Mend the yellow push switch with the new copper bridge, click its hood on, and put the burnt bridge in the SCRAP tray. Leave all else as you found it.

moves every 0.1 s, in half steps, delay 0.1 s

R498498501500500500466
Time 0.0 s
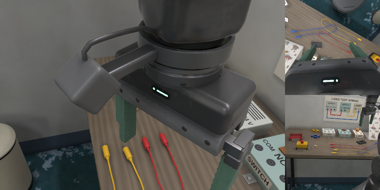C538 R504559295500600500426500567110e419466282

R498504505500496500500
R496510510500490500500
R491514525500486500500
R489518541500482500500
R487520560500478500500
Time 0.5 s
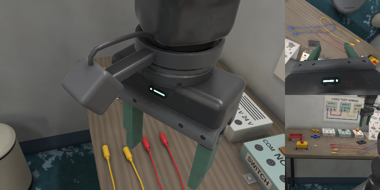C538 R503562300500600500420500560076e420466284

R483522577500478500500
R479522589500478500500
R477522599502478499500
R476522602502478499500
R477522603500478500500
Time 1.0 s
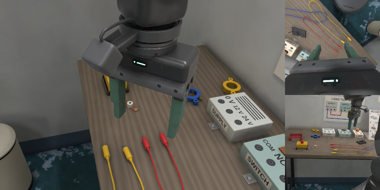C538 R497568325500600500409500541076e421468292

R477522603500478500500
R477522603502478499500
R478522601502478499500
R479522603503478501500
R477522603503478501500
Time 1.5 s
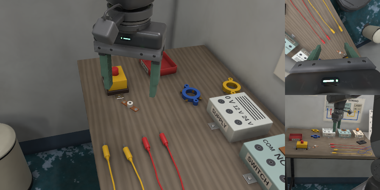C538 R491575353500600500402500521076e425472306

R477522603502478499500
R476522602500478500500
R478522601500478500500
R478524601502478499500
R476524602502478499500
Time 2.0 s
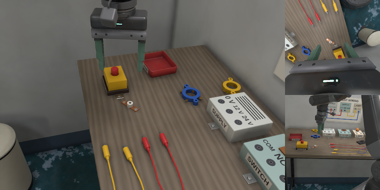C538 R485581382500600499400500500076e427481323

R479522598503478501500
R480522591503478501500
R484524574500478500500
R487526560500478500500
R490526543502480499500
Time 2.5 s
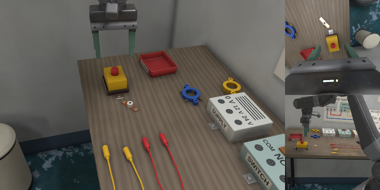C538 R480588405500600499402500480076e427491338

R494528527502484499500
R497522512502490499500
hold
hold
hold
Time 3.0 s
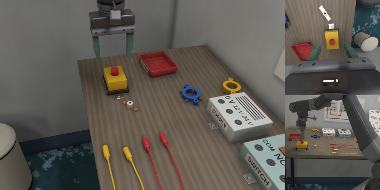C538 R479593409500600500404500472076e428494342

hold
hold
R500496496
hold
R498498496
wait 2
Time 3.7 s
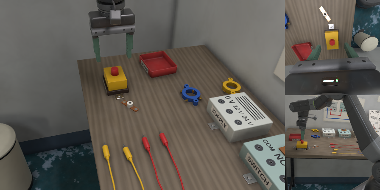C538 R479593408500600500404500472076e428494341

R500518504500500500492
R499540509500502500500
R501560506
R501568502
R499558498
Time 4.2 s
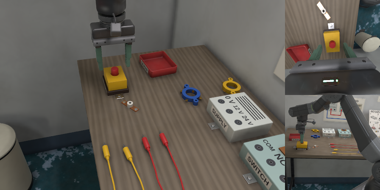C538 R479605410500600500404500473068e430500346

R499540498
R499522498
R501512497
hold
R499500498
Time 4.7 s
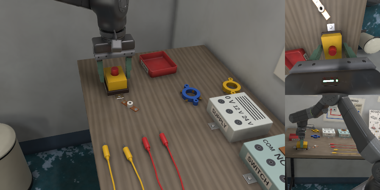C538 R479612410500600500404500473068e431502348

hold
R499498498
R499498498500500500460
R499498498500500500460
R499498498500500500460
R499498498500500500460
R499498498500500500490
R499498498500500500490
R499498498500500500490
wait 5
R499492498
R499486498
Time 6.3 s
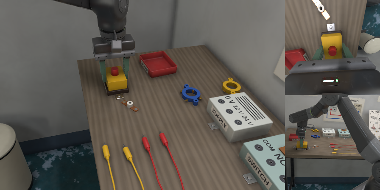C538 R479612410500600500404500473054e431502348

R499472498
R499456498
R500446496
R503436497
R513450495
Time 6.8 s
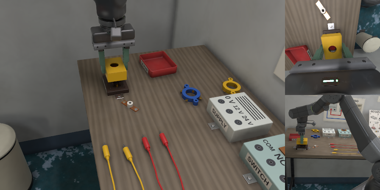C538 R479600410500600500404500473054e429498344

R527478491
R555500485
R580512479
R591528474
R585542475
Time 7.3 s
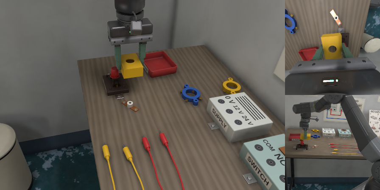C538 R495600406500600500404500473054e438502344

R564556481
R538562488
R517550493
R503530497
R497516499
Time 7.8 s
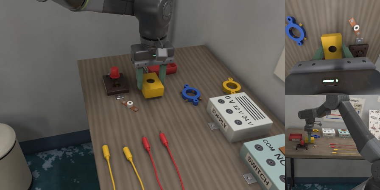C538 R505614403500600500404500473054e446511347

R497508499
hold
R499500498
hold
hold
R499500498500500500512
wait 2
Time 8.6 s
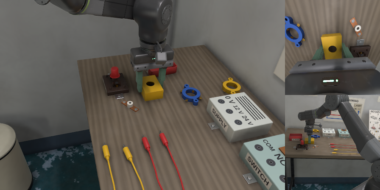C538 R505615403500600500404500473055e446512347

hold
hold
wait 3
R499472498
R497450499
R486442502
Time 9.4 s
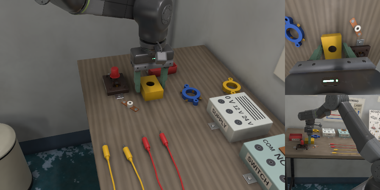C538 R505612403500600500404500473066e445509346

R470450506
R445458513
R421468519
R408478524
R412486522
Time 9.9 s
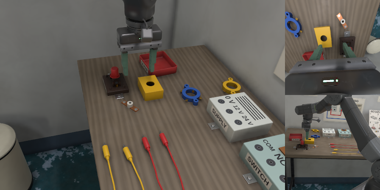C538 R491601407500600500404500473066e434500344

R435498515
R460506508
R484520503
R496530500
R499526498
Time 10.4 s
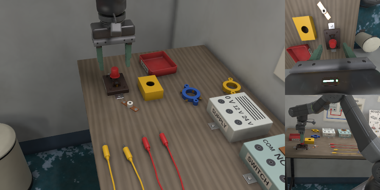C538 R479603410500600500404500473066e430499346

R499514498
R499504498
hold
hold
R501498497500500500460
R499498498500500500460
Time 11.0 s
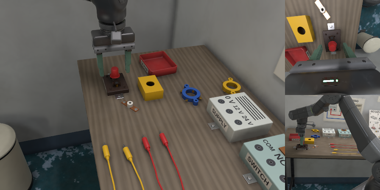C538 R479606410500600500404500473066e430500347

R499498498500500500460
R499498498500500500460
R501498497500500500461
hold
hold
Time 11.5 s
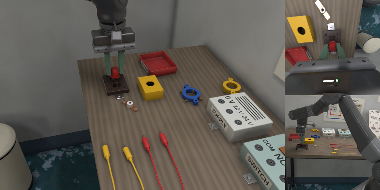C538 R479606410500600500404500473025e430500347

hold
hold
hold
R499482498
R500468500
R512472503
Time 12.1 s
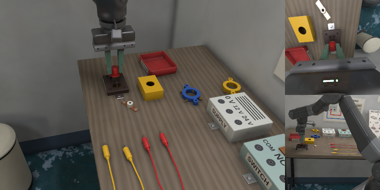C538 R479603410500600500404500473021e429499346

R529490512
R557512526
R576526535
R566544528
R542554517502500499500
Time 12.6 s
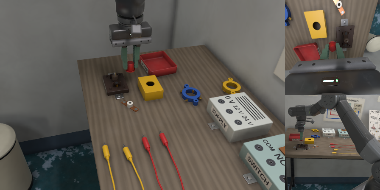C538 R493607417500600499404499473021e438512352

R518546507
R504530500
R499516498
R499508498
hold
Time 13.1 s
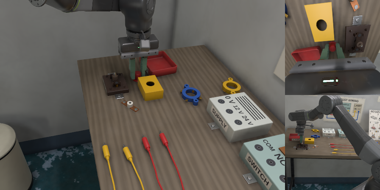C538 R496615418500600500404500473021e441517355

hold
R499500498500500500515
hold
hold
hold
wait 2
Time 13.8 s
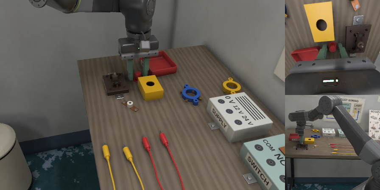C538 R496616418500600500404500473036e441518355

R499476498
R497456497
R485450491
R469456483
R443466472
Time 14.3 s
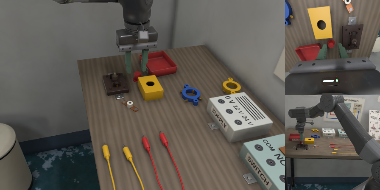C538 R493607417500600500404500473036e438511351

R423478463
R432492468
R458504479
R482522488
R494532496
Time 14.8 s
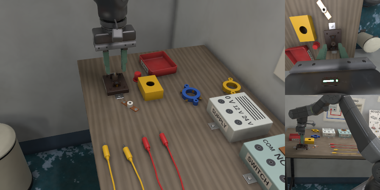C538 R479606410500600500404500473036e430500347

R499528498
R499518498
hold
R499500498
hold
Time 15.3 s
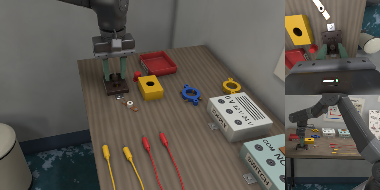C538 R479611410500600500404500473036e431502348

hold
R499498498500500500464
hold
hold
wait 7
R501490497
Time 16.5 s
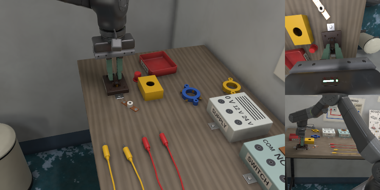C538 R479611410500600500404500473015e431502348

R501480497
R499466498
R500458500
R506466504502500499500
R517480508
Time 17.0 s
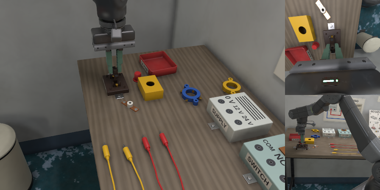C538 R479603411501600500404501473015e430499346

R532492519502500499500
R547496530504500498500
R567500541
R582500550504500498500
R588504554503500497500
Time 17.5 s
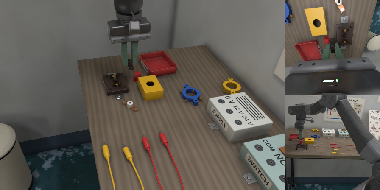C538 R494602420501600502404502473015e438512352

R586506553503500497500
R572508546505500496500
R556508535
R538510523504500498500
R523516512504500498500
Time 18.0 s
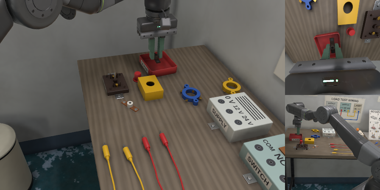C538 R512605432503600504404504473015e448537360

R509510505
hold
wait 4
R497498499
hold
hold
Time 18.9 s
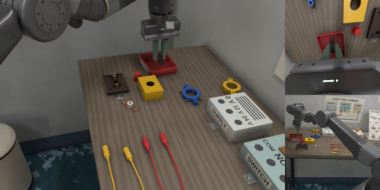C538 R513607433504600505404505473015e449540361

hold
R499518498
R498534496
R498538496
R499526498
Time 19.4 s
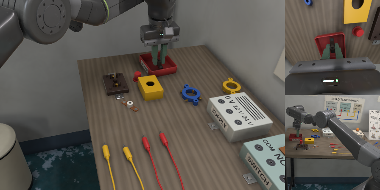C538 R513613433504600505404505473015e449541361

R499518498
R499510498
hold
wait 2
R499498498500500500510
R499498498500500500509
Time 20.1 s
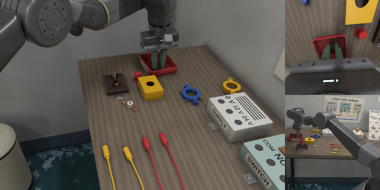C538 R513616433504600505404505473015e449543361

hold
hold
hold
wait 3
R498488496
R498476496
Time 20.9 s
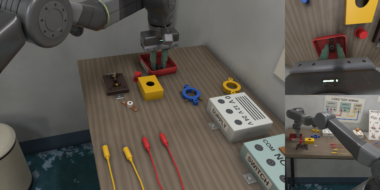C538 R513615433504600505404505473024e449542361

R499464498
R498458496
R496456491500496500500
R491460484498490501500
R486470471498486501500
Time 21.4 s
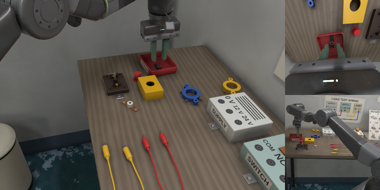C538 R512605431503600505405505469024e448536360

R480482458498484501500
R474490444498482501500
R468496431498482501500
R462498421498484501500
R459500413498484501500
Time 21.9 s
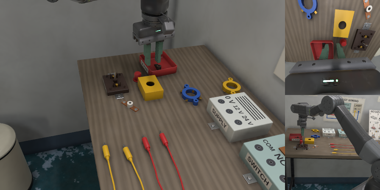C538 R505603416502600504411504454024e443513350

R458502411496482502500
R459504413496482502500
R461506419496482502500
R464508426496482502500
R470512441496484502500
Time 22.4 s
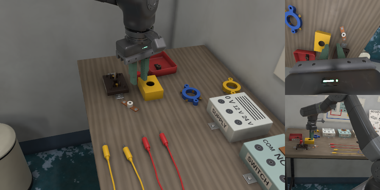C538 R495604393501600502420502440024e438496338

R478518453498484501500
R484532468498486501500
R489538479498488501500
R496528491
R498508496
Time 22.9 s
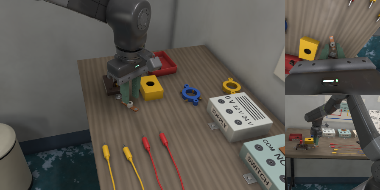C538 R491612386500600500428500431024e438495337

R499498498
hold
R500500500500498500508
R499506503500490500500
R495512504500484500500
R496516502500488500500
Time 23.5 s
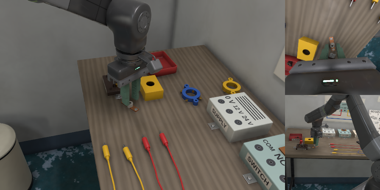C538 R491613386500600500431500428031e438496338

R497518499500494500500
R499514498
R499508498
hold
hold
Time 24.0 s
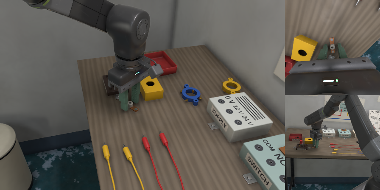C538 R491617386500600500434500425032e439498339

hold
R500498500500500500468
hold
hold
hold
hold
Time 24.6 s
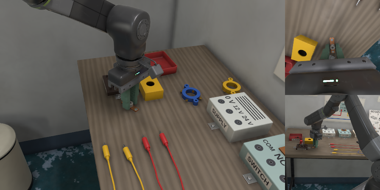C538 R491617386500600500434500425015e439498339

hold
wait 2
R499486498
R497474499500502500500
R494462507500510500500
R490458517500518500500
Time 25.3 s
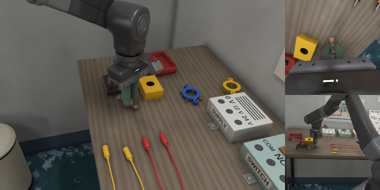C538 R490612387500600500432500427015e438496337

R482462534500526500500
R474468550500532500500
R469474559500534500500
R469478561500534500500
R471484558500536500500
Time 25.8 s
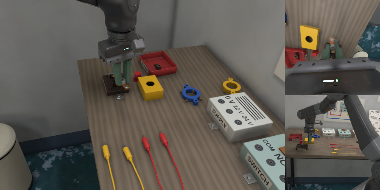C538 R484604400500600500414500450015e432496341

R472490556502534499500
R479496542502528499500
R486502523500522500500
R493504509501514502500
hold
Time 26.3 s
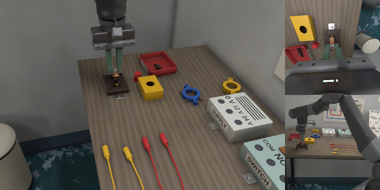C538 R479604410500600500404500472015e429499346

hold
hold
R501502497
R501506497
R500508496
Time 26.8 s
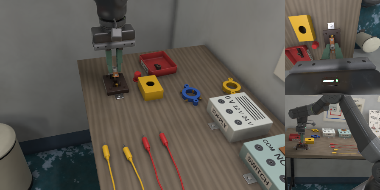C538 R479605410500600500404500472015e430500346

R498510496
R499518498
R499524498
R499522498
R499516498
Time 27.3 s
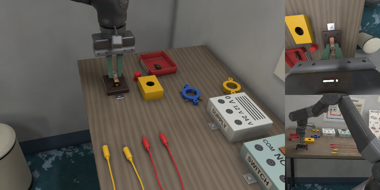C538 R479610410500600500404500472015e431502348

hold
R499500498
hold
hold
R499500498500500500517
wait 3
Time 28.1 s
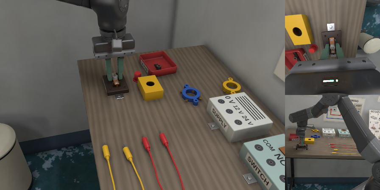C538 R479611410500600500404500472032e431502348

hold
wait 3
R499474498500500500506
R502452499
R513458505
R531484511
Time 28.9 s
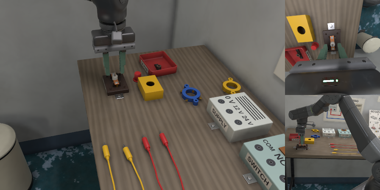C538 R480604411500600500404500472038e430500347

R559502525
R577510537
R567520530
R540526518
R518516506
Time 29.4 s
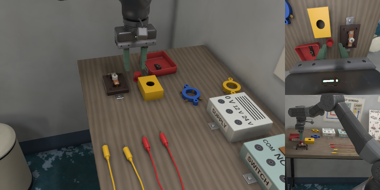C538 R495608418499600500404499472038e440514353

R504504500
hold
hold
R499512498
R499526498
R499528498
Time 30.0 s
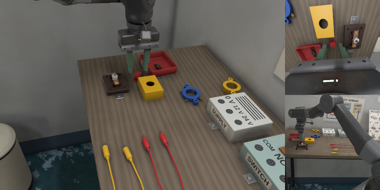C538 R496611418500600500404500472038e440516354

R500522500
R499514498
R499508498
hold
R499500498
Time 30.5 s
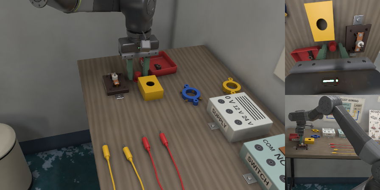C538 R496616419500600500404500472038e441518355

hold
hold
R499498498500502500462
hold
hold
hold
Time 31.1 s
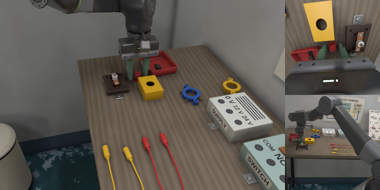C538 R496616419500600500404500473022e441518355

hold
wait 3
R499486498
R497472497
R485452491
R469442483
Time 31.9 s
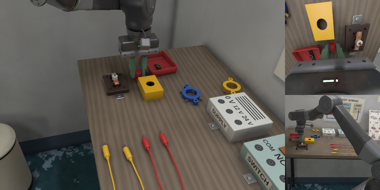C538 R495612418500600500404500473021e440514353

R442446471
R423462461
R431480466
R456496478500500500500
R482504488
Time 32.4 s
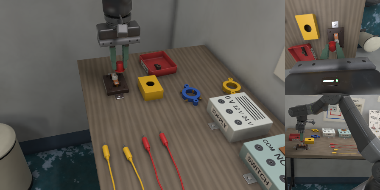C538 R480602411500600500404500473021e430499346

hold
R499498498
hold
hold
R500502500
R500506500
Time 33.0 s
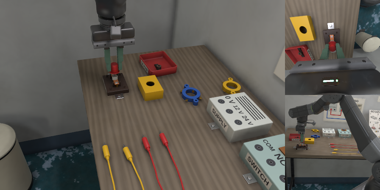C538 R479603410500600500404500473021e429499346

R499508498
R499510498
R501512497
R499512498
R499506498
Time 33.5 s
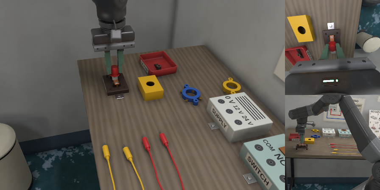C538 R479606410500600500404500473021e430500347

hold
hold
R499500498500500500517
hold
hold
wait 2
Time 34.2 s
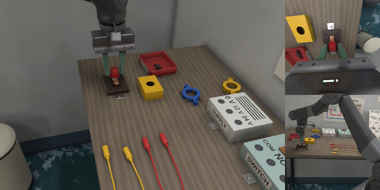C538 R479607410500600500404500473038e430501347

hold
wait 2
R501474497500500500530
R503456497
R513460495
R527482491
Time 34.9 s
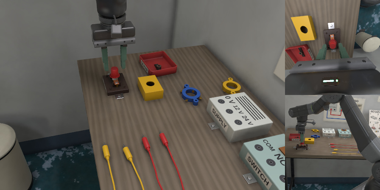C538 R480600410500600500404500473057e430498345

R554498484
R579504477
R590514472
R586522472
R563532480
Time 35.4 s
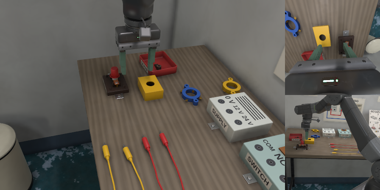C538 R500603405500600500404499473068e441505345

R538536488
R517522495
R506506498
hold
hold
R497514499
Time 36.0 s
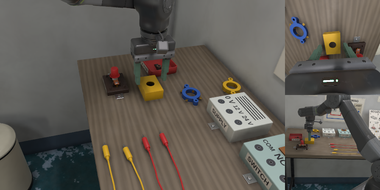C538 R505608403500600500404500473068e445509346

R497528499
R499532498
R499526498
R499516498
R499508498
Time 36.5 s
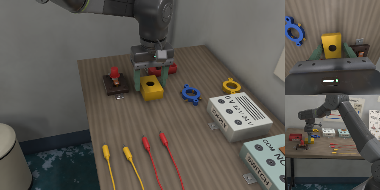C538 R505615403500600500404500473068e446512347

R499504498
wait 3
R499498498500500500460
R499498498500500500460
R499498498500500500460
hold
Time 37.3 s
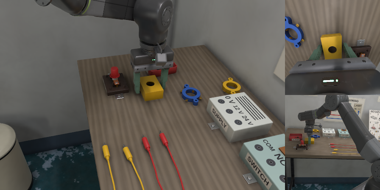C538 R505616403500600500404500473068e446512347

R500498500502500499460
R500498500502500499490
R499498498500500500490
R497498499500500500490
R497498499
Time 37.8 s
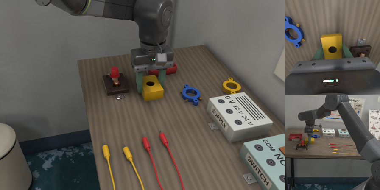C538 R505616403500600500404500473054e446512347

hold
hold
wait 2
R499486498
R497472499
R487448501
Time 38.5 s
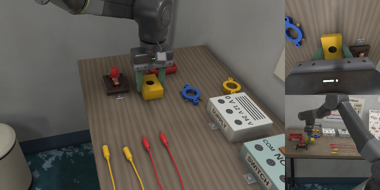C538 R505613403500600500404500473054e446511347

R472432505
R445434513
R419446519
R407464522
R413478520
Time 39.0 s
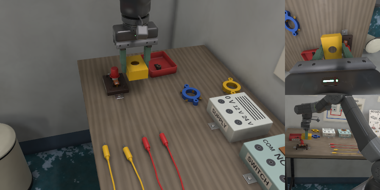C538 R489599407500600500404501473054e434499344

R435494515
R461508510
R482524503
R493534499
R499530498
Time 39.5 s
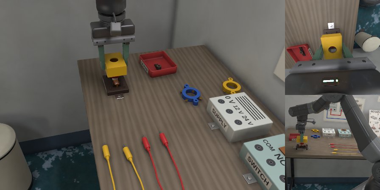C538 R479602410500600500404500473054e429499345

R501518497
R501508497
hold
hold
hold
R499502498
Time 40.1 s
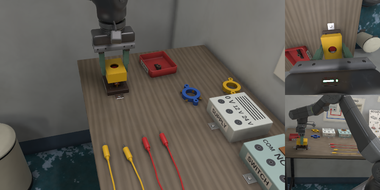C538 R479605410500600500404500473054e430500346

R499510498
R499520498
R501524497
R501520497
R499514498
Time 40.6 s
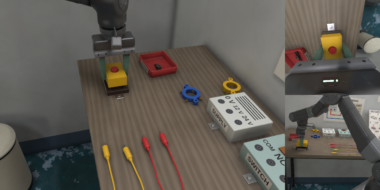C538 R479610410500600500404500473054e431502348

R499510498
R499506498
R499502498
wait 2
R499506498
R499510498
R499514498
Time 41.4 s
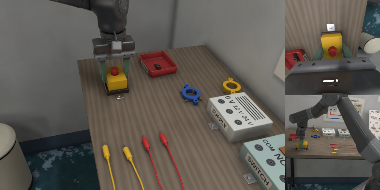C538 R479612410500600500404500473054e431503349

R499518498
hold
hold
R499510498
R499502498
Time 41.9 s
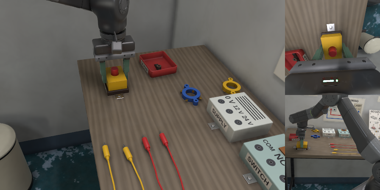C538 R479612410500600500404500473054e431503349

R499498498
R499494498
hold
hold
R499494498500500500514
hold
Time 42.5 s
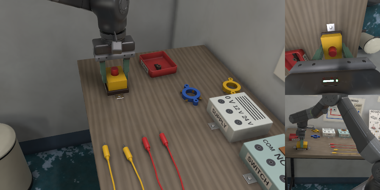C538 R479612410500600500404500473054e431503349

hold
hold
hold
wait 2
R499484498
R499464498
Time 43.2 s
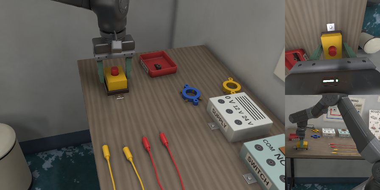C538 R479612410500600500404500473068e431502348

R499440498
R501426497
R501420497
R499426498
R499444498
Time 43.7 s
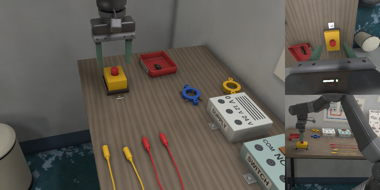C538 R479594410500600500404500473068e428495342

R499462498
R499480498
hold
hold
hold
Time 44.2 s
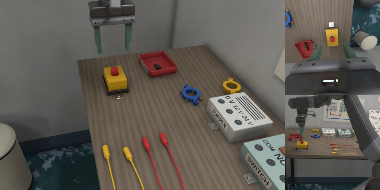C538 R479587410500600500404500473068e427494341

hold
hold
hold
hold
hold
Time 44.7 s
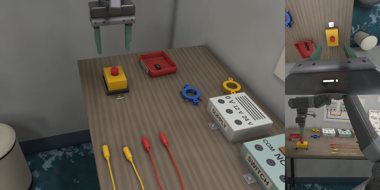C538 R479587410500600500404500473068e427494341

hold
hold
hold
hold
hold
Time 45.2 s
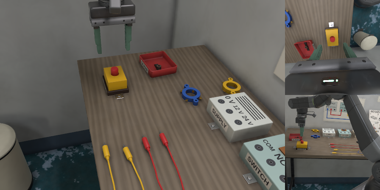C538 R479587410500600500404500473068e427494341

done
